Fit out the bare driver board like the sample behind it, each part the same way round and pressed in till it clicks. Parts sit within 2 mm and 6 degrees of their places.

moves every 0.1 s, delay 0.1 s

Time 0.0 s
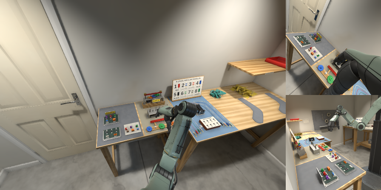C539 R534653368500600500451500587115t519487648i527625649m505626650r484626645e521652288

hold
Rm500498500
Ri497500500m500477498r500488501
Ri495500500m501448482r500451492
Ri493500499m502436455r502430465
Rm502455450r503442438
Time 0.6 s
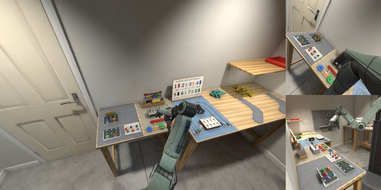C539 R534653368500600500451500587105t519487648i524625649m505598646r484606646e521652288

Rm502481465r503474446
Rm501496487r501495471
Rm500499493
Ri500501500m500500494
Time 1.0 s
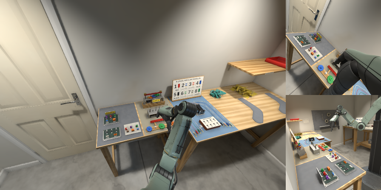C539 R534653368500600500451500587080t520487647i520621650m508553595r486548581e521652288

R498501501500502500500t500503501i500497500
R494503503500506500500t500507501i500493500
R485507506500514500500t500510501i500491500
R475512510501523500500t500511500i500491500
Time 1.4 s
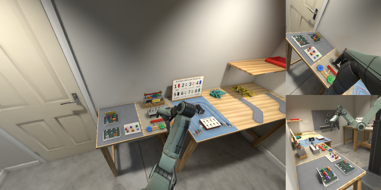C539 R532654369500600500457500590072t520492649i520615650m508553589r487548580e517654287

R466517514501529500500t500510500i500490500
R461520516501533500500t500510500i500490500
R460520517501534499500t500510500i500489500
R461519517502533499500t500511500i500490500
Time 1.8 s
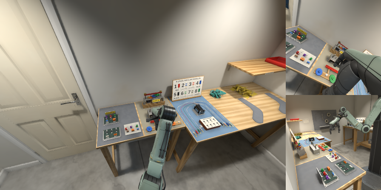C539 R517662376500600500502500600053t520505649i520602650m508553589r487548580e502660281

R462519517502532499500t500511500i500489500
R463519516501531499500t500510500i500489500
R463519516501531499500t500510500i500495500
R463519516501531499500t500504500i500499500
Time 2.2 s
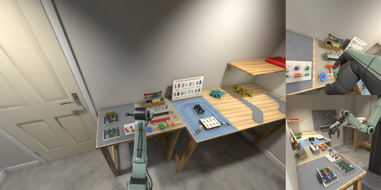C539 R501671384501600502549498587033t520519649i520589650m508553589r487548580e490660282

R463518517501530499500t500509499i501488498m500500499r500500498
R465518516501529499500t500499500i500498500m500500501r500500499
R468516514501527500500t500501500i499500500m500500501
R472514512501524500500t500506499i500496499m500500501
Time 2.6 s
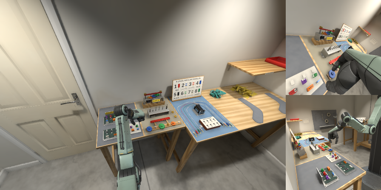C539 R487678390503600502580497560023t520525648i521582649m508552589r487548579e481655290

R475514512501522500500t501521495i502481495m500500496r500501497
R477516511500520500500t500501500i500502500m500500499r500500501
R481519509500518500500i499509502m500500501
R484521507500515500500
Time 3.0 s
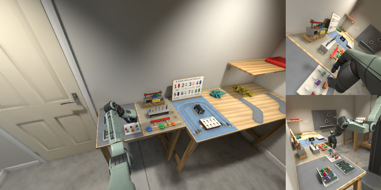C539 R474686396504600501596495526013t520533647i521578648m508552588r487548579e470643304

R490519504500510500500
R496514501501505500500
R499507500
hold
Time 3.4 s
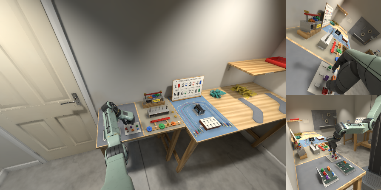C539 R471693397505600501599495513023t520527648i520585650m508552589r487548580e468639307

R500500500
hold
R500501500t500502500i500499500
R501504500t500505500i500496500
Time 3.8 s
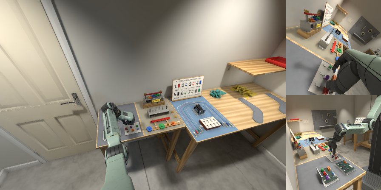C539 R471694397505600501599495513023t520527648i520585650m508552589r487548580e468639308

R502508500i500495500
R503512501t500504500i500495500
R504516501t500503500i500495500
R504516501t500503500i501495500
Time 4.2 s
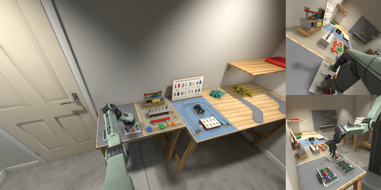C539 R472699398505600501599495513015t520532648i520580650m508552589r487548580e468639308

R503513500t500503500i501495500
R501511500t500503500i501495500
R500511500t500504500i500495500
R500507500i500495500
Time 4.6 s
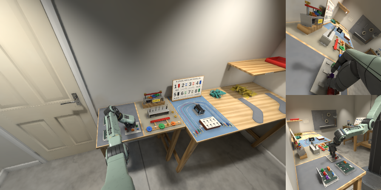C539 R473705398505600501599495513008t520536648i521573650m508552589r487548580e468639308

Rt499504500i500495500
Rt500504500i501495500
Rt500504500i501495500
Rt500504499i501495498
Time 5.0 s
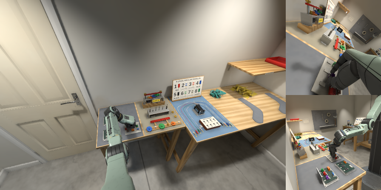C539 R473705398505600501599495513002t520539649i522569651m508552589r487548580e468639308

Rt502518494i503481492m500500497r500501497
R500499500t504532486i506469484m500500496r500500496
R500495500t504538483i507464481
R499489500500498500500m500500496r500500497
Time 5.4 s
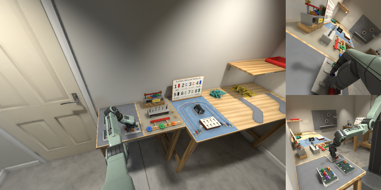C539 R473704398505600501599495513000t519542648i522567650m508553586r487548576e468639308

R495484499500491500500t505536483i507464480m500500496r500500497
R491482497500482500500m500500496r500500497
R485486496500472500500t507536483i507464480m500500496r500501497
R480491495500465500500m500500496r500501497
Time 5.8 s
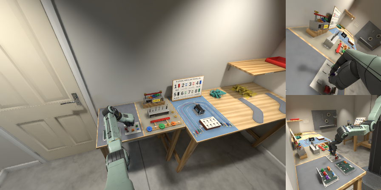C539 R470698397504600502594495533000t518542648i523567650m508553582r487548573e469644303

R478496494500462500500
R478498494500461500500m500501497r500501497
R478499495501461500500
R479500495501462501500
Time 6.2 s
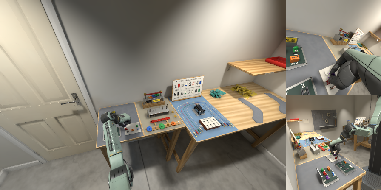C539 R459696395503600504555495584000t518542648i522567650m508554577r487550569e475656286

R479501495500463501500t508536483m500501499r500501498
R479500495500463501500
R479500496501464501500
R480501496501465501500
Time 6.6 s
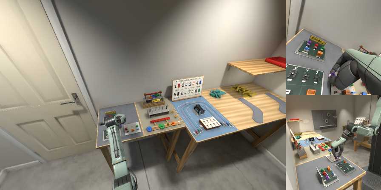C539 R449696392501600505501495600000t518542648i522567650m508555576r487551567e479660280

R480500496500465501500
R481500496500466501500
R480500496500467501500
R480500496499466501500
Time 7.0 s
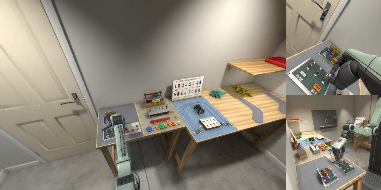C539 R440696390498600505451495587000t518542648i522567650m508555576r487551567e482659282

R480500496499465502500
R479500496499463502500t508536483r500501500
R478501496499462501500
R479501496499462501500
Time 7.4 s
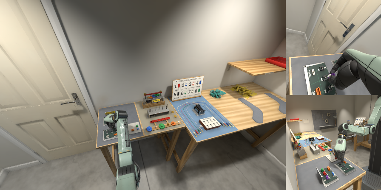C539 R431696388496600503412495547000t519542648i522567650m508555576r487552567e481653294

R479502496499463501500
R481503497499466501500
R485505497499472501500
R490506498499481501500
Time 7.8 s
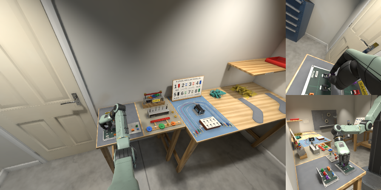C539 R423698387494600500400494498000t519542648i522567650m508555576r487552567e476640309

R495506498499489500500
R498503499500495500500t509536483i507464481
hold
hold
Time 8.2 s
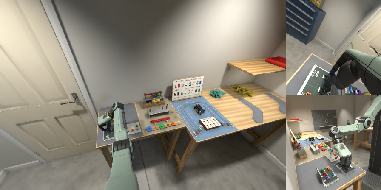C539 R421700386494600499401494487000t521542648i522567650m508555576r487552567e475636313

R502501499500502501500
R503502497500504501500
R502503497
R501503498501502500500
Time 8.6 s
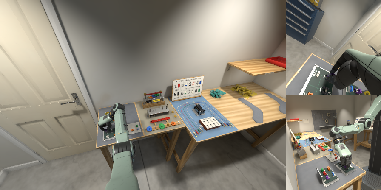C539 R422701386493600499401493491000t522542648i522567650m508555576r487552567e476639311

R501506499t504535484
R501508499500500500500
R500505500
hold
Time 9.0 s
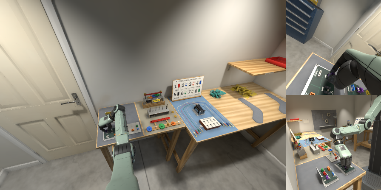C539 R422703385493600500401493492000t523542648i522567650m508555576r487552567e476640310

hold
R500500500
R500498500
R500496500
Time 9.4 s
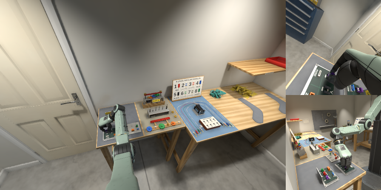C539 R422702385493600500401493492000t523542648i522567650m508555576r487552567e476640310

R500494500
R500495500t502535484i508463480
hold
hold
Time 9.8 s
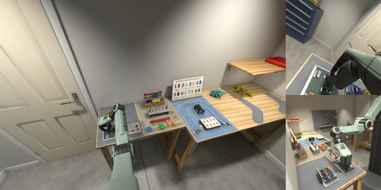C539 R422700385493600500401493492000t522542648i522567650m508555576r487552567e476640310

hold
hold
R501495500500502500500
R502491500500506500500
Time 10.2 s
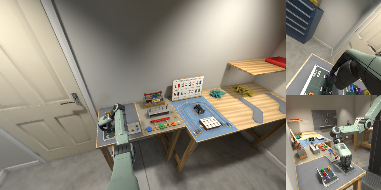C539 R422700385493600500400493493000t521543648i522567650m508555576r487552567e476640309

R507490501500514500500
R513492502501523500500
R518494503501530500500
R520496504501535500500
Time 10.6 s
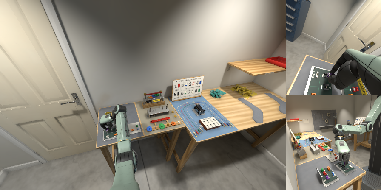C539 R426696386494600502402493519000t521543648i522567650m508555576r487552567e479647302

R521497505502536500500
R521499505502536500500
R520500505501536499500
R519501505501535499500
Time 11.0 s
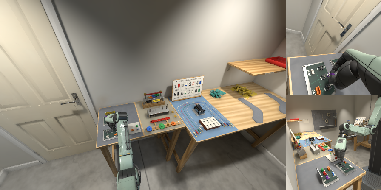C539 R437695389497600507432493573000t521543648i522567650m508555576r487552567e482658285

R519501505501534499500
R519501505501533498500
R519500505501533498500
R518500505501533498500
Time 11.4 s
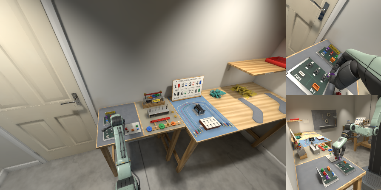C539 R446695391501600508477492597000t521543648i522567650m508555576r487552567e481661278

R519501505500533498500
R520501506500535497500
R520501506500536497500
R520500506500536498500
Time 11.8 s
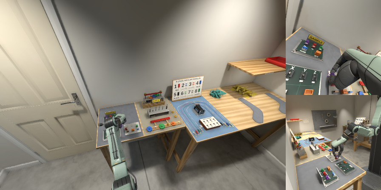C539 R455695393507600506530492595000t521543648i522567650m508555576r487552567e477659281

R520500506499536498500
R521500507499537497500
R520502507499536497500
R519503506498534498500t503534484i508462479
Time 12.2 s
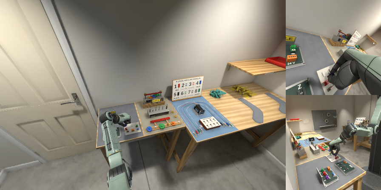C539 R465696396511599501575491565000t521543648i522567650m508555576r487552567e471651293

R518505505498532499500
R515508504499527499500
R512510504499522499500
R508511503499516499500
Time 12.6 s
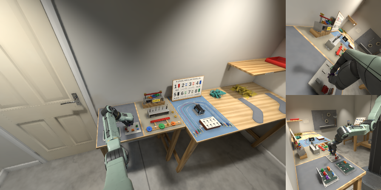C539 R472699398511599495596491528000t518543647i522567650m508555576r487552567e467639307

R504510501499509499500
R501507500499504500500t508534485
R500502499500501500500
hold
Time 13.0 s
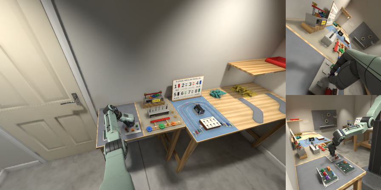C539 R473702398511599493598491519000t518543647i522567650m508555576r487552567e466635312

hold
hold
R500499500
Re501508499
Re501515499
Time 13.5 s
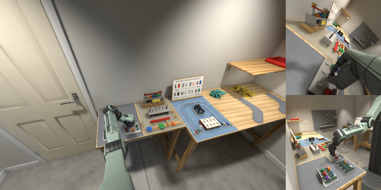C539 R473702398511599493598491520000t518543648i522567650m508555576r487552567e467636311

R500500500e501518499
Re500517500
Re500515500
R500500500e500512500
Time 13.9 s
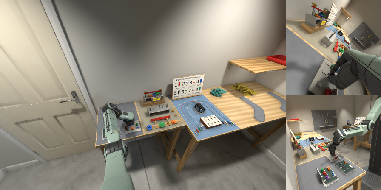C539 R473696398511599493598491520000t518543648i522567650m508555576r487552567e467636311

R500501500e500507500
Re500502501
R500500500
hold
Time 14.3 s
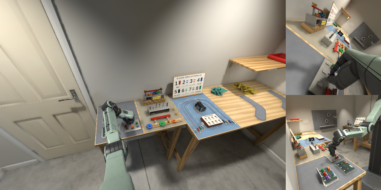C539 R473692398511599493598491520000t518543648i522567650m508555576r487552567e467636311

hold
R500500500500502500500
R500500500500504499500t509535484
R500500500500507498500
R499500501501509498500
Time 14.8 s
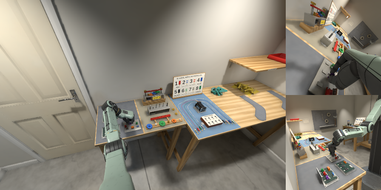C539 R473692398512599493598489515000t519542648i522567650m508555576r487552567e466633313

R499500501501508499500
R499499500500505499500
R500499500
R500500500500501500500
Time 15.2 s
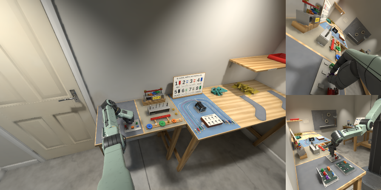C539 R472692398513599492599487505000t521542648i522567650m508555576r487552567e464629316

hold
hold
R500502500498493502500
R501504499497487503500
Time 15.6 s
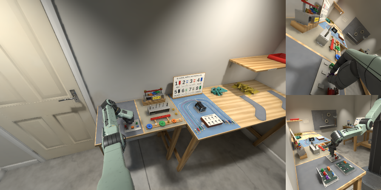C539 R473692398513599492599487505000t521542648i522567650m508555576r487552567e464628317

R501505498498491502500
R500505500
R500504501
R500504500t505535484
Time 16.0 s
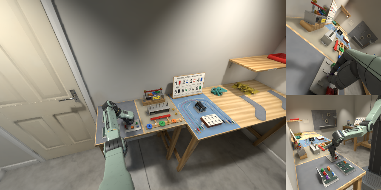C539 R473695398511599491598491517000t521542648i522567650m508555576r487552567e466633313

hold
hold
Rt504527489i505471486
Rt502509497i502490496
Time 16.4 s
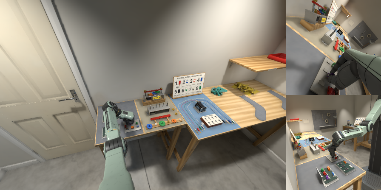C539 R473695398511599491598491517000t520542648i522567650m508555576r487552567e466633313

Rt500499500i499500500
Ri499500500
Ri499500500
Rt501500500i500500499
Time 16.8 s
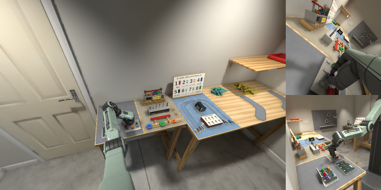C539 R473695398511599491598491517003t520540648i522569651m508555576r487552567e466633313

Rt501498499i500502499
Rt500496500i499506499m500498503r500498503
Rt499495500i499507500m500499504r500497507
R500500500t499498501i499504501m500499509r500497508
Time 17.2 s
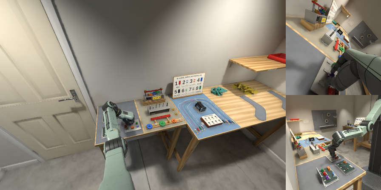C539 R473695398511599491598491517007t520537648i521573649m508553578r487551569e466633313

Rt500501501m500500506r500499507
Rm500501505r500500505
Rt500501500m500500503r500500504
Rm500500503
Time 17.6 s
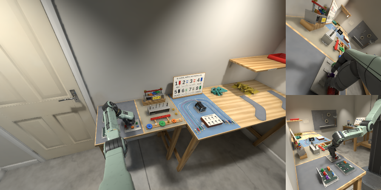C539 R473695398511599491598491517008t520537649i521576650m508553585r487549578e466633313

hold
Rm500500502
hold
Rm500499502
R500500499503503502500
R500500498507506504500
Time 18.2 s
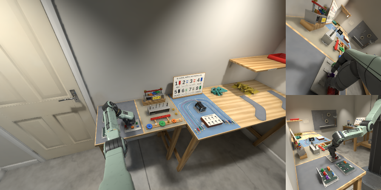C539 R472695398510599492599492515008t520537649i521575650m508552590r487549580e466634312

R501500498507506504500
R501500498506505503500
hold
hold
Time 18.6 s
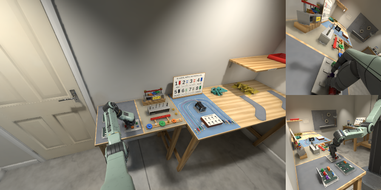C539 R472695397505600501600495507008t520537649i521575650m508552590r487549580e468637310

hold
Rt500503500i501495500
Rt500504500i501494500
Rt500504500i501494500
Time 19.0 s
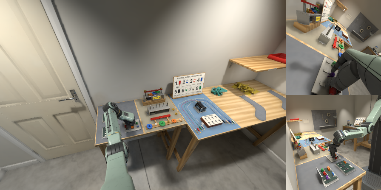C539 R472695397505600500600495507003t520539649i521572651m508552590r487549580e468638309

Rt500504500i501494500
Rt499500500i500498499
Rt501514495i502485494m500500498r500500498
Rt503528489i505472487m500499496r500500496
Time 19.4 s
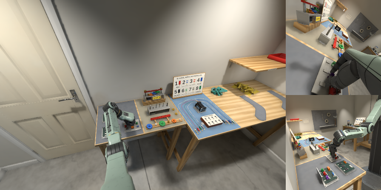C539 R472695397505600500600495507001t520540649i522568650m508552589r487549579e468638309

Rt505538482i508464480
Rm500500496r500500496
Ri507464481m500500496r500500497
Rm500500496r500500497
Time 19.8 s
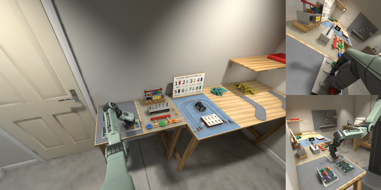C539 R472695397505600500600495507000t519543648i522567650m508552584r487549574e468638309

Rm500500496r500501497
hold
R500497500i507463480m500500496r500501497
R500491500
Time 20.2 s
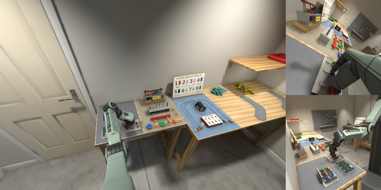C539 R472695397505600500600495507000t519543647i522568650m508552580r487550571e468638309

R497486500500495500500t507535484m500501497r500501497
R492482499500485500500
R487484496500475500500
R483490495500467500500m500501499r500501499
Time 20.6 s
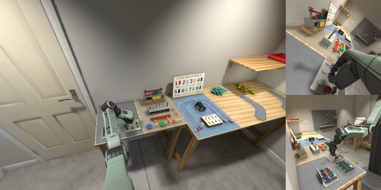C539 R469688397504600501596495529000t519543648i522568650m508553577r487551568e469643303

R480495494500462500500
R478497494501460500500
R478499494501461500500
R478500494500461500500
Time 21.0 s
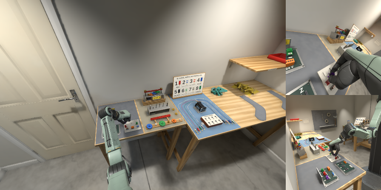C539 R460686395503600504563495577000t519543648i522568650m508554576r487552567e473654289

R478501495500461501500
R479501495500461501500
R479501495500461501500
R479500495500462501500
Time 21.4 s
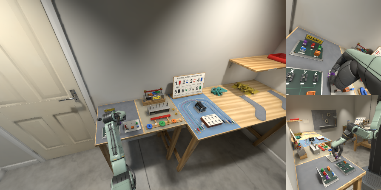C539 R450686392501600505508495600000t519543648i522568650m508554576r487552567e478659282

R480500495501463502500
R479500495500462502500
R479501496500462501500
R479500496500463501500
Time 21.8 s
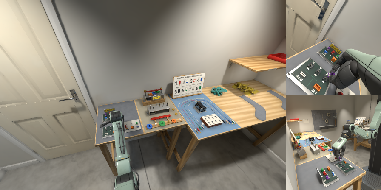C539 R442686390499600505458495591000t519543648i522568650m508554576r487552567e481659283

R479501496499463502500
R480501496499462502500
R479500495499461501500
R479501495499460501500t508536483
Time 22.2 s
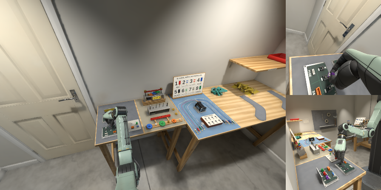C539 R432687388496600503415495553000t519543648i522568650m508554576r487552567e481654292

R479502496499462501500
R482504497499467501500
R486505497499472501500
R491506497499481501500
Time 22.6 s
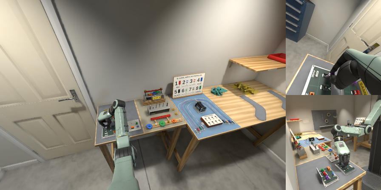C539 R423688386494600500400494496000t520543648i522568650m508554576r487552567e476640310

R495505498499490500500
R498503499500496500500
hold
hold
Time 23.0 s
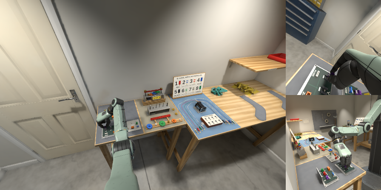C539 R422690386494600499401494487000t520543648i522568650m508554576r487552567e475637312

hold
R501503500500499501500
R502506500501498502500
R502507500
R501508499
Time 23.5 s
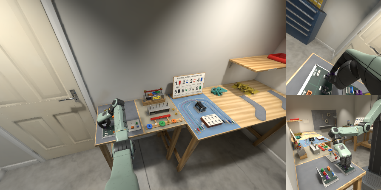C539 R422692386492600500401492485000t520543648i522568650m508554576r487552567e476637312

R500506499
hold
hold
R501509499
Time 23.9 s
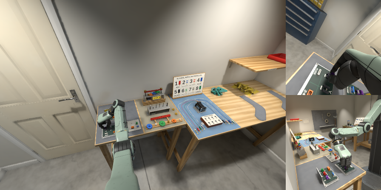C539 R422693386492600500401492485000t521543648i522568650m508554576r487552567e476637313

R502514498
R502517497
R503518497t504535484
R503519497
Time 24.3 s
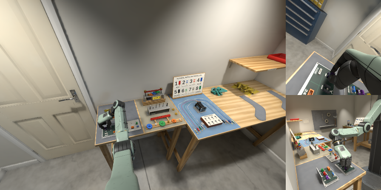C539 R422694387491600501401492485000t520544647i522568650m508554576r487552567e476637313

hold
hold
R501509499t502518493i503480492
R500501500t500499500i500499500
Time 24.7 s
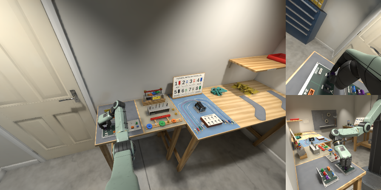C539 R422694387491600501401491485000t519544647i522569650m508554576r487552567e476638313

R499500501i500500499
R500500500i500500499
Rt499500500i500500499
Ri500501500
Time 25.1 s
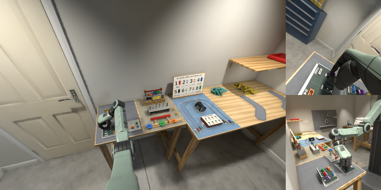C539 R422694386492600500401492485001t519542647i521572650m508554576r487552567e476637312

R499499501t500497500i500502500
R500494500t500492500i499507500m500499505r500498505
R502488500t501490501i499509500r500497508
R513484502t501493501i499506500m500497506r500498509
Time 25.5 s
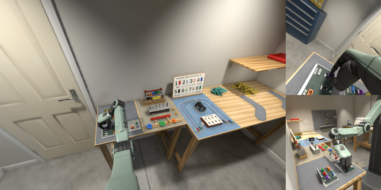C539 R423692386492600500401492485008t519537648i521576650m508553579r487550570e476637312

R525483505500500498500m499500507r500499507
R539489508500499497500
R548496509500499496500m500502504r500500502
R552500510500500496500m500500503r500500501
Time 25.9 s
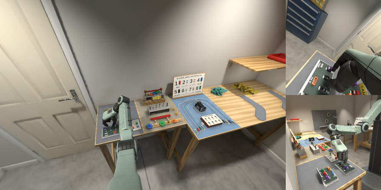C539 R436686389495600500401495484015t520532648i520581650m508552586r487548578e480637313

R551500509500500496500m500500503r500500501
R546501508500499495500
R539503507500499496500
R526505505500500497500
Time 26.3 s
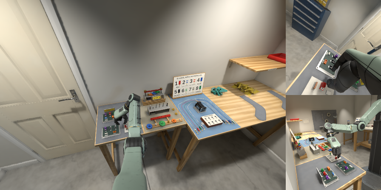C539 R460687393501600500401501484016t520531648i520581650m508552589r487548579e490634317

R514506503
R504504501
R500501500
hold
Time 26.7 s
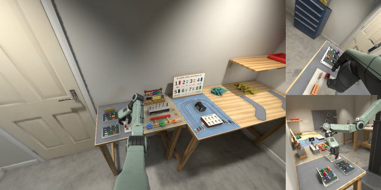C539 R464689393503600500401503484016t520531648i520581650m508552589r487548580e492634317

hold
R498508498t500503500i500497500
R496514497500501500500t500504500i501496500
R497515497t500504500i501496500
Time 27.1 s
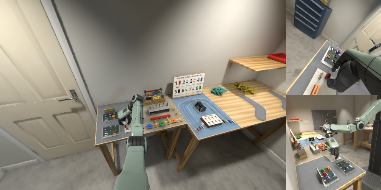C539 R463691393503600500401503484013t520533648i520579650m508552589r487548580e492634317

R499511499t499504500i500495500
R500505500t500503500i500496500
Rt500504500i500496500
R500500500t500504500i500495500
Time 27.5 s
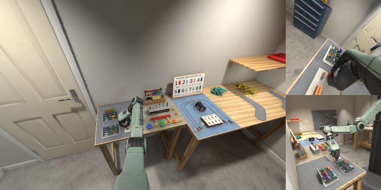C539 R462695392503600500401503485005t520538649i521573650m508552590r487548580e491635316

Rt500504500
Rt500499500i500499500
Rt501506498i501494498m500500499r500500499
Rm500500498r500500498
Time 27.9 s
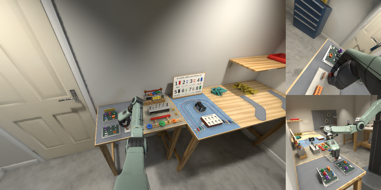C539 R462695392503600501401503485003t520540648i521571650m508552589r487548579e491635316

Rt500507498i501493498m500500497
R500499500t500507498i501493498m500500497r500500498
R500494500t500508498i501492498r500500498
R499488500500501500500t501509498m500500498
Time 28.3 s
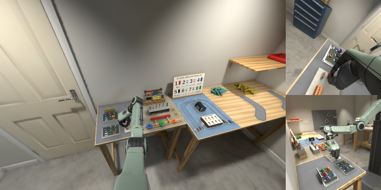C539 R462694392503600501401503485001t520541648i522569650m508553586r487548577e491635316

R494482500500509500500t501510497i501491497r500501498
R488478499500519500500t501511497i502489496m500500498
R482483497500528500500
R478491496500533500500t501513497i502488496r500500499
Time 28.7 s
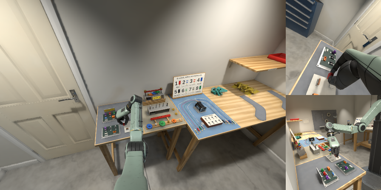C539 R459686392503600500400503505000t520541648i522569650m508553584r487549575e491639312

R476497497500535500500t501514496i502487496m500500499
R476499497500535500500t501515495i502486495r500500499
R477499497500535500500t502516495i503484494m500500499r500500499
R479500497500534499500t502517495i503482494m500500499
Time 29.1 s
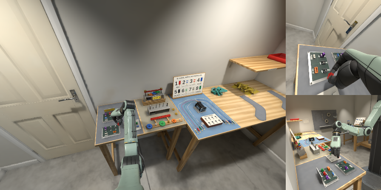C539 R447684391503600497421504561000t519542648i522569650m508553583r487549574e484652296

R479501498500533499500t502518494i503482493r500500499
R479501498500532500500t502519494i503481493m500500499
R480502498501532500500t503520493i504480492m500500499
R480505497501531499500t503521493i504479492r500501499
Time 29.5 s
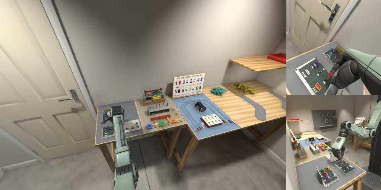C539 R439684390502600496455505589000t519542648i522569650m508553582r487549573e479655291

R481508497500528499500t503522492i503478491m500500499
R487510498500521500500
R493511499500513500500t503524491i504477490m500500499r500500499
R497508500t504525490i505476489m500500499
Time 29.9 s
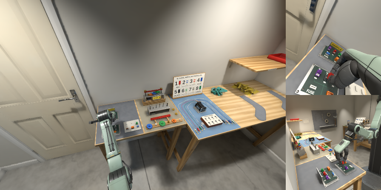C539 R433688389501600495491505599000t519542648i522568650m508553581r487550572e473655287

R499502500500501500500
R500500500t504527489i505474488m500500499r500500499
hold
Rt504528489i505472488m500500498
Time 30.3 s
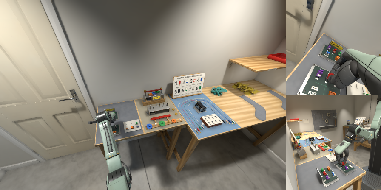C539 R432690389501600495494505600000t520543648i522568650m508553580r487550571e472655286

R500501500499498500500t504529488i505471487
R501503501497495500500
R501506501497496500500t505531487i505469485r500501499
R501508500
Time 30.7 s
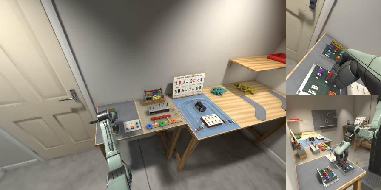C539 R432691389501600492489508599000t519543648i522568650m508553579r487551570e472655288

R500507499t505533486i505468484m500501499
Rt505534485i506467483r500500499
hold
Rt506535484i506465482m500500499
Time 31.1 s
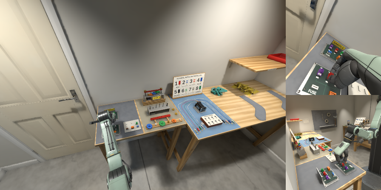C539 R432692389501600493489507599000t519543648i523568650m508554578r487551569e472655288

hold
R501509498t507537483i507464481m500500499r500501499
R501514497
R502519496
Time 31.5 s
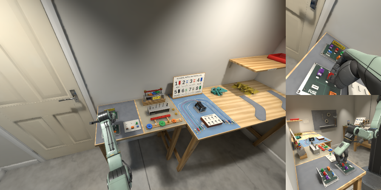C539 R432692390500600493489507599000t519543648i522568650m508554577r487552568e472655288

R502522495t505537482i507463480m500500499
R502520495
R502521496
hold
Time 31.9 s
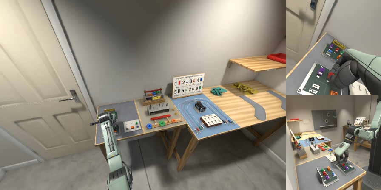C539 R432693390500600494489506599000t519544647i522569650m508554576r487552568e472656288

hold
R500511499t503523492i504476490
R500503500t500504499i500496499
R499501501t499499500i495500500
Ri491502500
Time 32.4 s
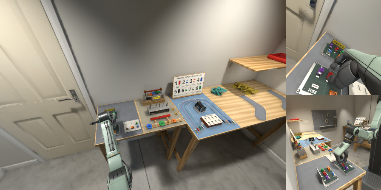C539 R432693389501600492490508599000t520542648i528569651m508554576r487552568e472655287

Rt500500499
Ri500501499
Rt501497500i499504499
Rt501496500
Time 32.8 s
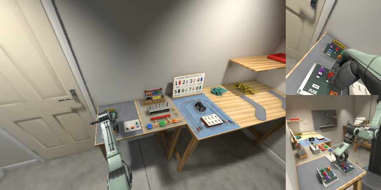C539 R432693389501600492489508599003t519541647i523572650m508554576r487552568e472655287

R500497499t501496500i499504500m500500501r500499501
R500493499t501492501i499505500m500499506r500498505
R504488501500504500500t500494501i499505500m500499505r500499506
R513486503500513500500i499504500m500499508r500499507
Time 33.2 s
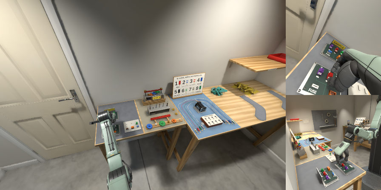C539 R433690389501600492492508599013t520533648i521578650m508553580r487550572e472655288

R523488505501522500500i499502500m500501505r500499506
R531493506501529499500m500501505r500498505
R536497507500533499500m500500503
R537499508500535499500m500500502
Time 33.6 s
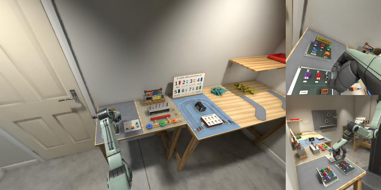C539 R444686391498600493526507596016t520532648i520580650m508553586r487549579e472654289

R537500508501535499500m500500502
R537500508501534498500
R538500507500534498500m500500502
R538500507500534499500m500499501
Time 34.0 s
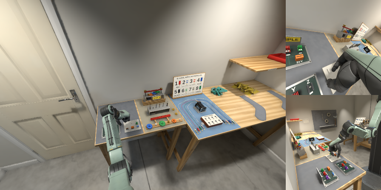C539 R460686394496600496572506569016t520532648i520580650m508553588r487548579e472651294

R537500507500534498500
R537500508500534498500
R534501507500532499500
R530503505500528499500
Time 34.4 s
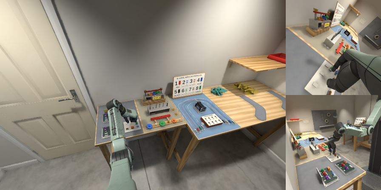C539 R478687398495600499598505518015t520532648i520580650m508552589r487548579e474642307

R522504504500522498500
R513504503499514499500
R506504501499507500500
hold
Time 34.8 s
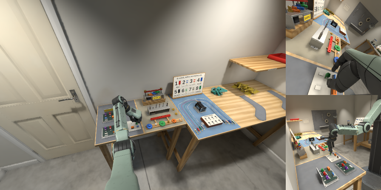C539 R485689399496600499600504494015t520532648i520580650m508552589r487548579e476636313

hold
hold
hold
R502507501t500503500i500497500
R505514502501500500500t499504500i500496500
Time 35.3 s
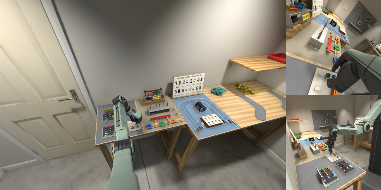C539 R485689399496600499600504494015t520532648i520580650m508552589r487548579e476636313

R504514501t500504500i501495500
R501511500t500504500i501495500
R500506500t500503500i500495500
R500502500t500503500i500496500
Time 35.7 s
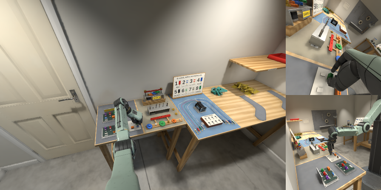C539 R487694400496600500600504494008t520536648i521575650m508552589r487548579e476637313

Rt500503500i500495500
Rt500504500i501495500
Rt500506498i501493498
Rt502517494i503483493m500500497r500501497
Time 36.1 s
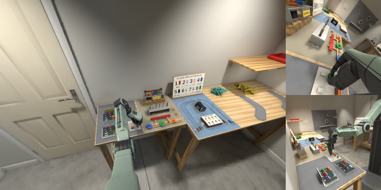C539 R487695400496600500600504494003t520539649i521570651m508552589r487548579e476637313

Rt501513496i502487495m500500496r500500497
Rt501515496i502486495r500500496
R500499500t501515496i502485495m500500497r500501497
R500495500t502516495i503484494m500500497
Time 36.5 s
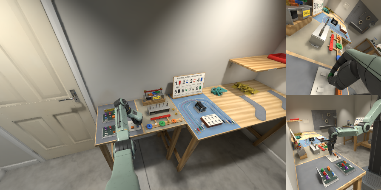C539 R487695400496600500600504494000t519541648i522568650m508552585r487549575e476637313

R499489500t502517494i503483493m500500497r500501498
R494482499500494500500t502519494i503482493
R487477497500485500500i503481493m500500498
R478482496500476500500t503521493i504480492r500500499
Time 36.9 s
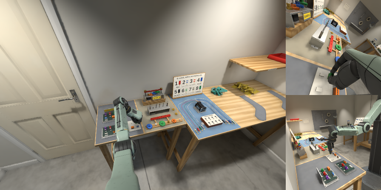C539 R485689399496600500600504501000t519541648i522568650m508552582r487550573e476639310

R471490495500469500500
R468496494500466500500t503522492i504478491r500500499
R467499494500466500500t503523492i503477490m500501499
R467500494500466500500t503524491i502476489r500500499
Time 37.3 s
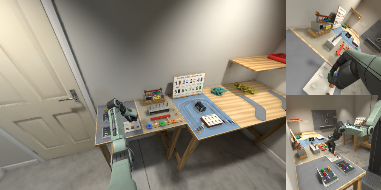C539 R472684397497600498588504547000t519542648i525568650m508552581r487550572e474648299

R468500494500466500500t505525490i498475488
R468500494500466501500t508524491i496474488m500500499
R467500494500466501500t510527490r500501499
R468501494500466501500t509529489
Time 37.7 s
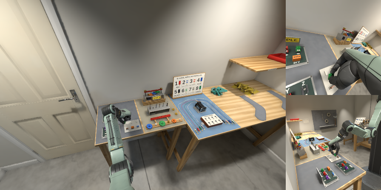C539 R459684395499600496558504582000t517542648i522568650m508553580r487550571e474653292

R469503494499467501500
R472506495500470501500t507531487i506471486m500500499r500500499
R477510496500475501500
R485511497500483501500t505532486i506469485m500500499
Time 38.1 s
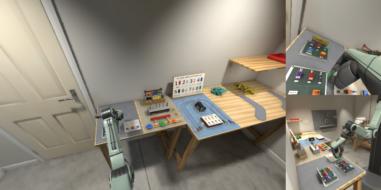C539 R445686392501600496506504600000t520542648i522568650m509553579r487551570e475656287

R493511499500491501500t506533486i507468484m500500499r500500499
hold
R500502500t506534485i507466483m500500499
Rt506535484i507466482r500501499
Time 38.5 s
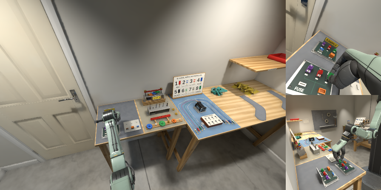C539 R442690391501600496494504600000t520542648i522568650m509553578r487551569e476656287

Rt506536483i507465481m500501499
R500500500499499500500
R500501500499496500500t507537482i508463480m500500499
R500502501498493501500
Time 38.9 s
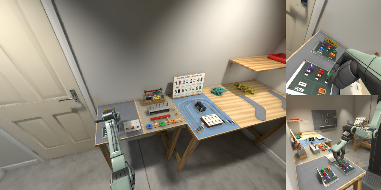C539 R442690391501600495493505600000t520543648i522568650m509554577r487552568e476656287

R501502501498494501500
R501502501499496500500
R500505499
R499507499
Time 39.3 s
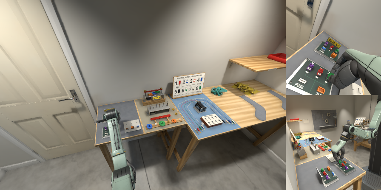C539 R442691392501600493485507599000t520543648i522568650m509554576r487552568e476656288

R500506499
hold
hold
R500510498
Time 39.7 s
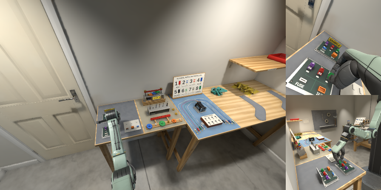C539 R442692392501600494485507599000t520543648i522568650m509554576r487552568e477656288

R501515497
R501518496
R502520496t505537483m500500499r500500499
R502521496
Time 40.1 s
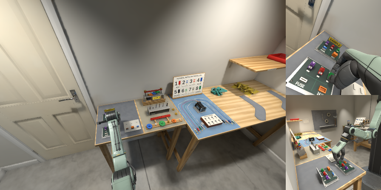C539 R441693392500600495485505599000t520543648i522568650m509554576r487552568e477656288

hold
hold
R501511498t502519493i504480492
R500503500t501500500i500499500
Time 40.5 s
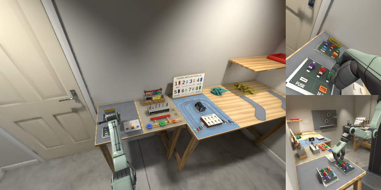C539 R441693392501600494485506599000t520543648i522569650m509554576r487552567e477656288

R500501501t500499500i499500500
Ri499501500
Rt500501500
Rt500500499i500501500
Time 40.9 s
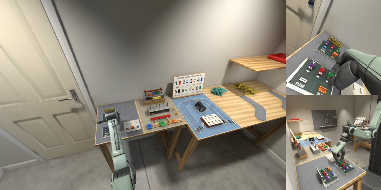C539 R442693392501600493485507599002t520541648i521570651m509554576r487552567e477656288

Rt500497499i500504499
Rt500496499i499504499
R500498500
R500493500t500493501i499505500m500499506r500498505
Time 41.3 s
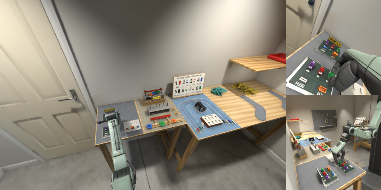C539 R442693391501600493485507599006t520538647i521574650m509554576r487552567e477656287

R506487499t500493501i499507500m500499505r500499506
R517484498501501500500t500495501m499499509r500499506
R530487497502501501500m499500505r500499507
R542494497503501501500t500500501
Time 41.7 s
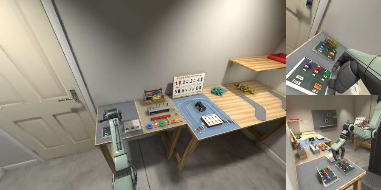C539 R449687391501600495485505599016t519531648i520581650m508552584r487550575e480657286

R548498496504502500500m500500503r500499504
R549500495504502500500r500499502
R545502496503502501500m500500503
R539504497503501500500m500500503
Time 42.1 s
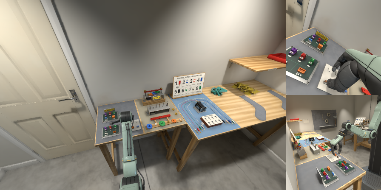C539 R470686389499600501488499599016t519531649i520582650m508552587r487548579e488661279

R529506497502501500500
R517508498501501500500
R507507499m500501501
hold
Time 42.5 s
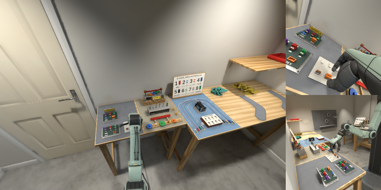C539 R479689388499600503489497599016t519531649i520582650m508552589r487548579e491662276

hold
R500500500
hold
R499504501t500504500i500498501
R498511503t500506500i500496501
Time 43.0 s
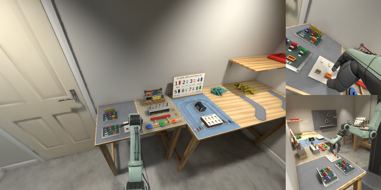C539 R479690388499600503489497599016t519532649i520582650m508553590r487548579e491662276

R498514504t500506500i501495500
R499513502t500505500i501493500
R499509500t500505500i501493500
Rt500505500i501494500
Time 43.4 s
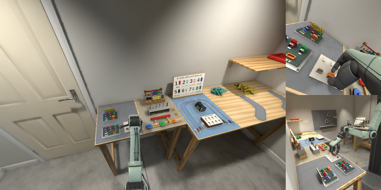C539 R478696389499600503489497599005t520539649i521574651m508553590r487548579e491663275

R500500500t500505500i501493500
Rt500500499
Rt501512496i502487496m500500498r500500499
R500497500t503525491i504477490m500499496r500500497
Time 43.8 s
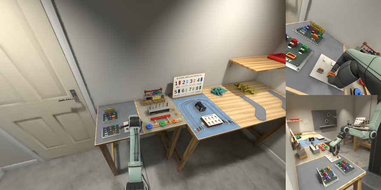C539 R478696389499600503489497599001t520541649i522569651m508553589r487548579e491663275

R500492500t504534485i506469484r500500496
R496483499t504533486i505470485m500500496
R488475496t504533486i505469485m500500496r500500497
R474476493i506468485m500500496r500500497
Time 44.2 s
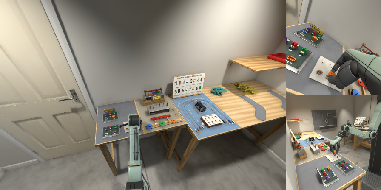C539 R476689388499600503489497599000t519543648i522569650m508552584r487548575e490662277

R459485489500501500500m500500496r500500497
R450493486500502500500m500500496r500501497
R446498484m500500496r500501497
R451503486501501500500
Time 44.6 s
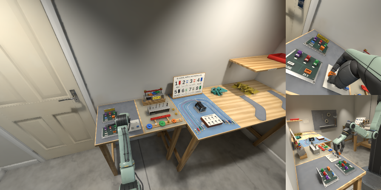C539 R455684383500600504491496600000t519543648i522569650m508552579r487549571e483662275

R460510489m500501497r500501497
R472514492500501501500
R486515496
R496511499m500501499r499502499
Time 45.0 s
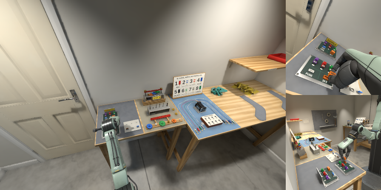C539 R442690379499600504493496600000t519543648i522569650m508553576r487550568e480663272

hold
hold
hold
hold
R500502499
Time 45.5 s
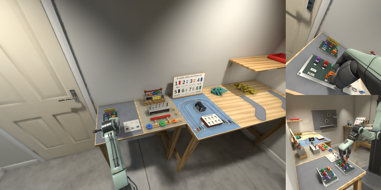C539 R442691379499600504493496600000t519543648i522569650m508554576r486552567e480663272

R500504498501501501500
R500507498t506532487
R500507499
R500505500500501500500
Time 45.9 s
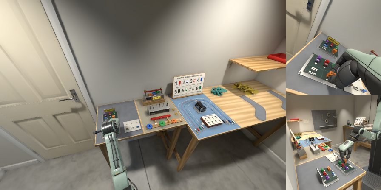C539 R442693379498600506494494600000t519544648i522570650m508554576r486552567e480664270

hold
hold
R501510498
R501515496
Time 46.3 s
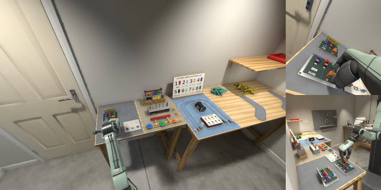C539 R442693379498600506494494600000t519544648i522569650m508554576r486552567e480664270

R501519495
R501522496t504531486
R501519496
hold
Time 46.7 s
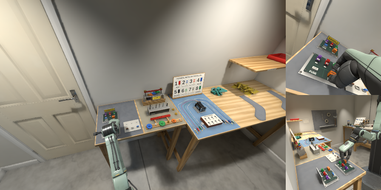C539 R442695380497600508494492600000t519545648i522571651m508554576r486552567e481664270

hold
R501509498t503523491i504474489
R500501500t501508498i501491498
R500500500t500499500i501500500
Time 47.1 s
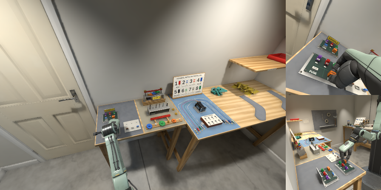C539 R442694379498600506494494600000t518544648i521571651m508554576r486552567e481664269

hold
Ri500501500
R500500500t500500499
Rt500498499i499502499
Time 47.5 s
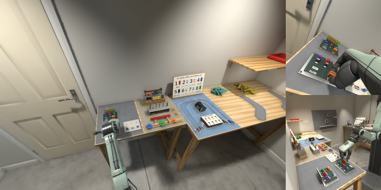C539 R442694379498600505494495600002t519543648i522574651m508554575r486552567e480664270

Rt500496500i499504499
R501497500i500503499
R500492500t501496501i500503500m500499505r500498504
R505486501i500501500r501497507
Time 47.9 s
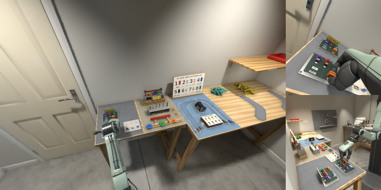C539 R442693379498600505494495600007t518539648i521577650m508554576r486552567e480664270

R516482504t501498501i499500500m500499509r501497508
R529484508t500498501m500500505r500499507
R540491511501499500500i500499500m500501505r500500505
R547497512i500499500m500500503
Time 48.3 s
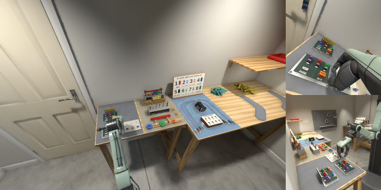C539 R451687381498600506494494600009t519536649i521577650m508553584r486548577e482663272

R549499512501500500500m500500503r500500502
R549500512m500500502
R548501512501500499500m500500502
R545501512502500499500
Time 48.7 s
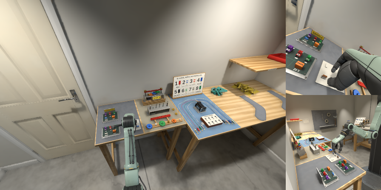C539 R476687387498600507493493600010t519536649i521577650m508553588r486549580e490663274

R539503511m499500502
R529506507
R517507504m500500501
R507506501
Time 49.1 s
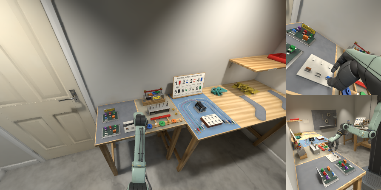C539 R489689391498600508493492599010t519536649i521577650m508553590r486549580e494663275

R502503500
hold
hold
R499507503500499500500t500505500i500496500
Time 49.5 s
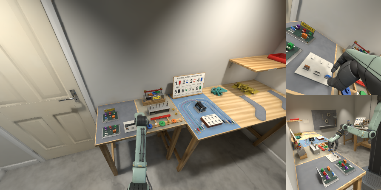C539 R490689391499600508493492599010t519536649i521577650m508553590r486549580e494663275

R498514505500498500500t500506500i500495500
R498514503t500506500i500495500
R499510501t500506500i500494500
R500506499t500506500i501494500
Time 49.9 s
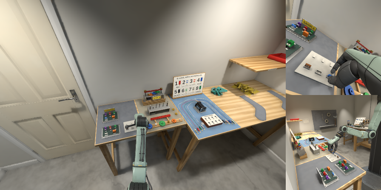C539 R489694392499600508492492599001t519542649i521572650m508553590r486549580e494663275

R500502499501500500500t500506500i501494500
Rt500506500i501494500
Rt501508497i501492497m500500499
R500500500t503522491i504478490m500500496r500500497
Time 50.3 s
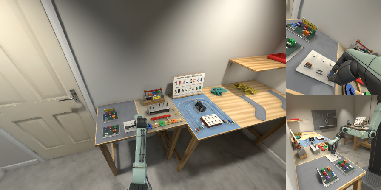C539 R489695392499600509492491599000t519546650i522567651m508553590r486549580e494663274

R500495500t505535482i507466481r500500496
R499488500t506539480i508463479m500500496
R494480499i507463479m500500496r500500497
R486476496m500500496r500500497
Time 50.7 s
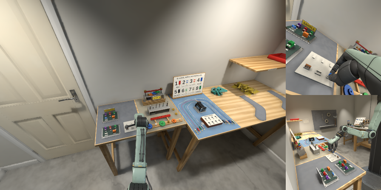C539 R489692392499600509492491599000t518548648i522565650m508553585r486549576e494663275

R472480493500501500500m500500496r500500497
R459488489m500500496r500501497
R453495487500501500500m500500496r500501497
R453499487500502500500
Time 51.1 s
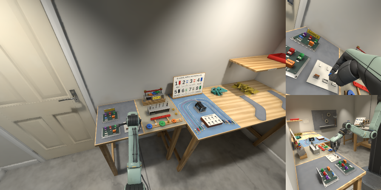C539 R475684388499600509493491599000t518549648i522565650m508553580r486549572e490663274

R453500487m500501497r500501497
R453500487500501501500
R453500487501501501500
R453500487r500501499
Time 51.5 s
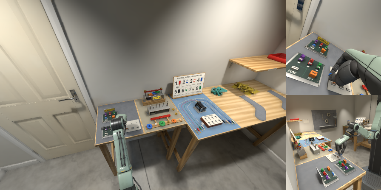C539 R453684382499600510495490599000t518549648i522565650m508554576r486550569e484664271

R453501487500501501500
R455502488500501501500
R461507490
R469512491500501500500
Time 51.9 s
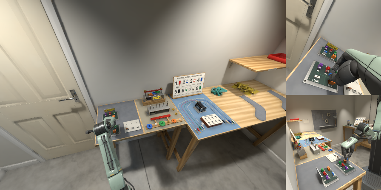C539 R431686377498599511497489599000t518549648i522565650m508554576r486551568e476663270

R482513494
R493511498
R499507500
hold
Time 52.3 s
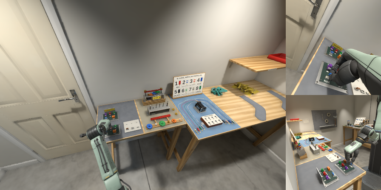C539 R426690375499599511498489599000t518549648i522565650m508554576r486551568e475663269

hold
hold
R499501499501502500500t508538481
R499503498501505499500
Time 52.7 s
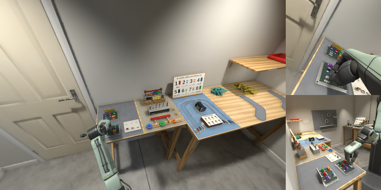C539 R426691375499599511499489599000t519549648i522565650m508554576r486551568e475663269

R500506498
R500507499
R500505499
hold
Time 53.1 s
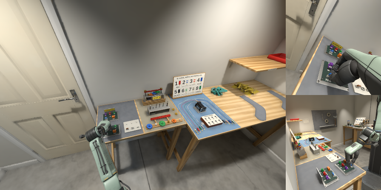C539 R426693375500599512502488599000t519549648i522565650m508554576r486551568e475663268

hold
R501502499
R501503499
R502511498
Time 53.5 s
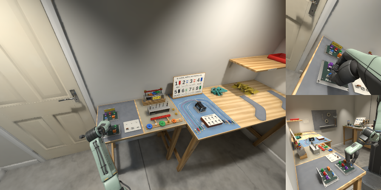C539 R426693375500599512502488599000t519549648i522565650m508554576r486551568e475663268

R502519496
R502520496
Rt506537481
hold
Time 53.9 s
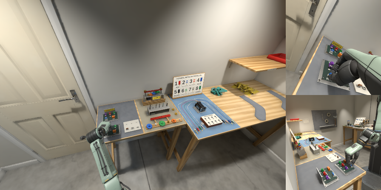C539 R426694375499599514502486599000t518549648i522565650m508554576r486551568e475664268

hold
R501507498t503519492i503480491
R501500500t500499500i500499500
R501499500i501500500
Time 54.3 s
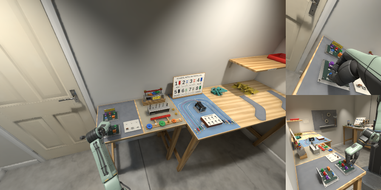C539 R426694375500599512502488599000t518548648i522566650m508554576r486551568e475664268

hold
R501500499t501500500i500500499
Ri500500499
Rt500495500i499503499m500500501r500500501
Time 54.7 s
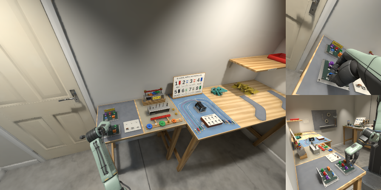C539 R426694374500599512502488599000t518547648i522569650m508554576r486551568e475664268

R500498500t500495500i499502500m500500502r500499502
R500492500t501493500i499505500m500498504r500498505
R501484500t501492500i499507500m500499504r500499506
R504473500500499500500t501490500i499509500m500497506r500499507
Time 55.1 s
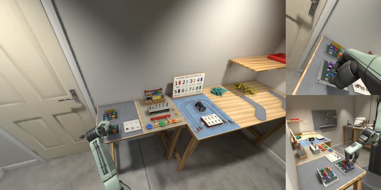C539 R426692374500599511502489599002t519541648i521573650m508553579r486550572e475663268

R510465500499496500500t500489500i498511500m500500508r500499506
R525463500497490500500t500489500i498511500r500499504
R539469500496485499500t500490500i499510500m500502504
R549480500495482499500i500505500m499500502r500500501
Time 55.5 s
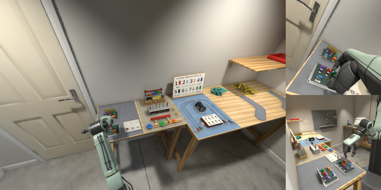C539 R437675374499600509488491599024t519526648i519588650m508553588r486549579e478663272

R552490500494480499500i500502500r500500501
R548495500495482499500m500500501
R538496500497486499500
R526497500498490499500
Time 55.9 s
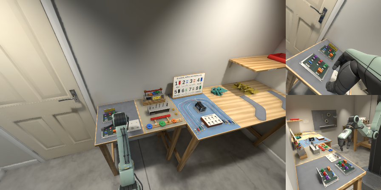C539 R457672373499600502462498592029t519523648i520590650m508552589r486548580e486662275

R515498500498494499500
R506500500499497499500
hold
hold
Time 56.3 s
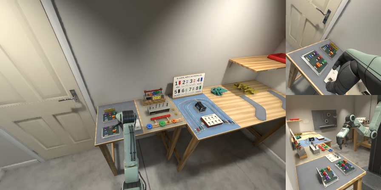C539 R461672373500600500456499590029t519523648i519590650m508552589r486549580e488662277

hold
hold
hold
hold
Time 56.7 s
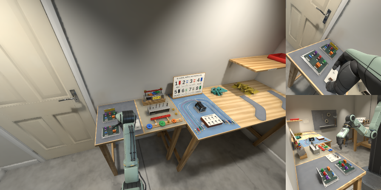C539 R461672373500600500456500590029t519523648i519590650m508553589r486549580e488662277

hold
hold
hold
hold
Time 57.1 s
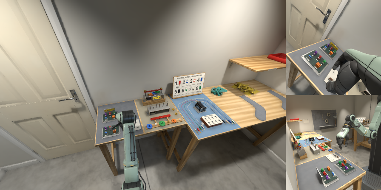C539 R461672373500600500456500590029t519523648i519590650m508552589r486549580e488662277

done
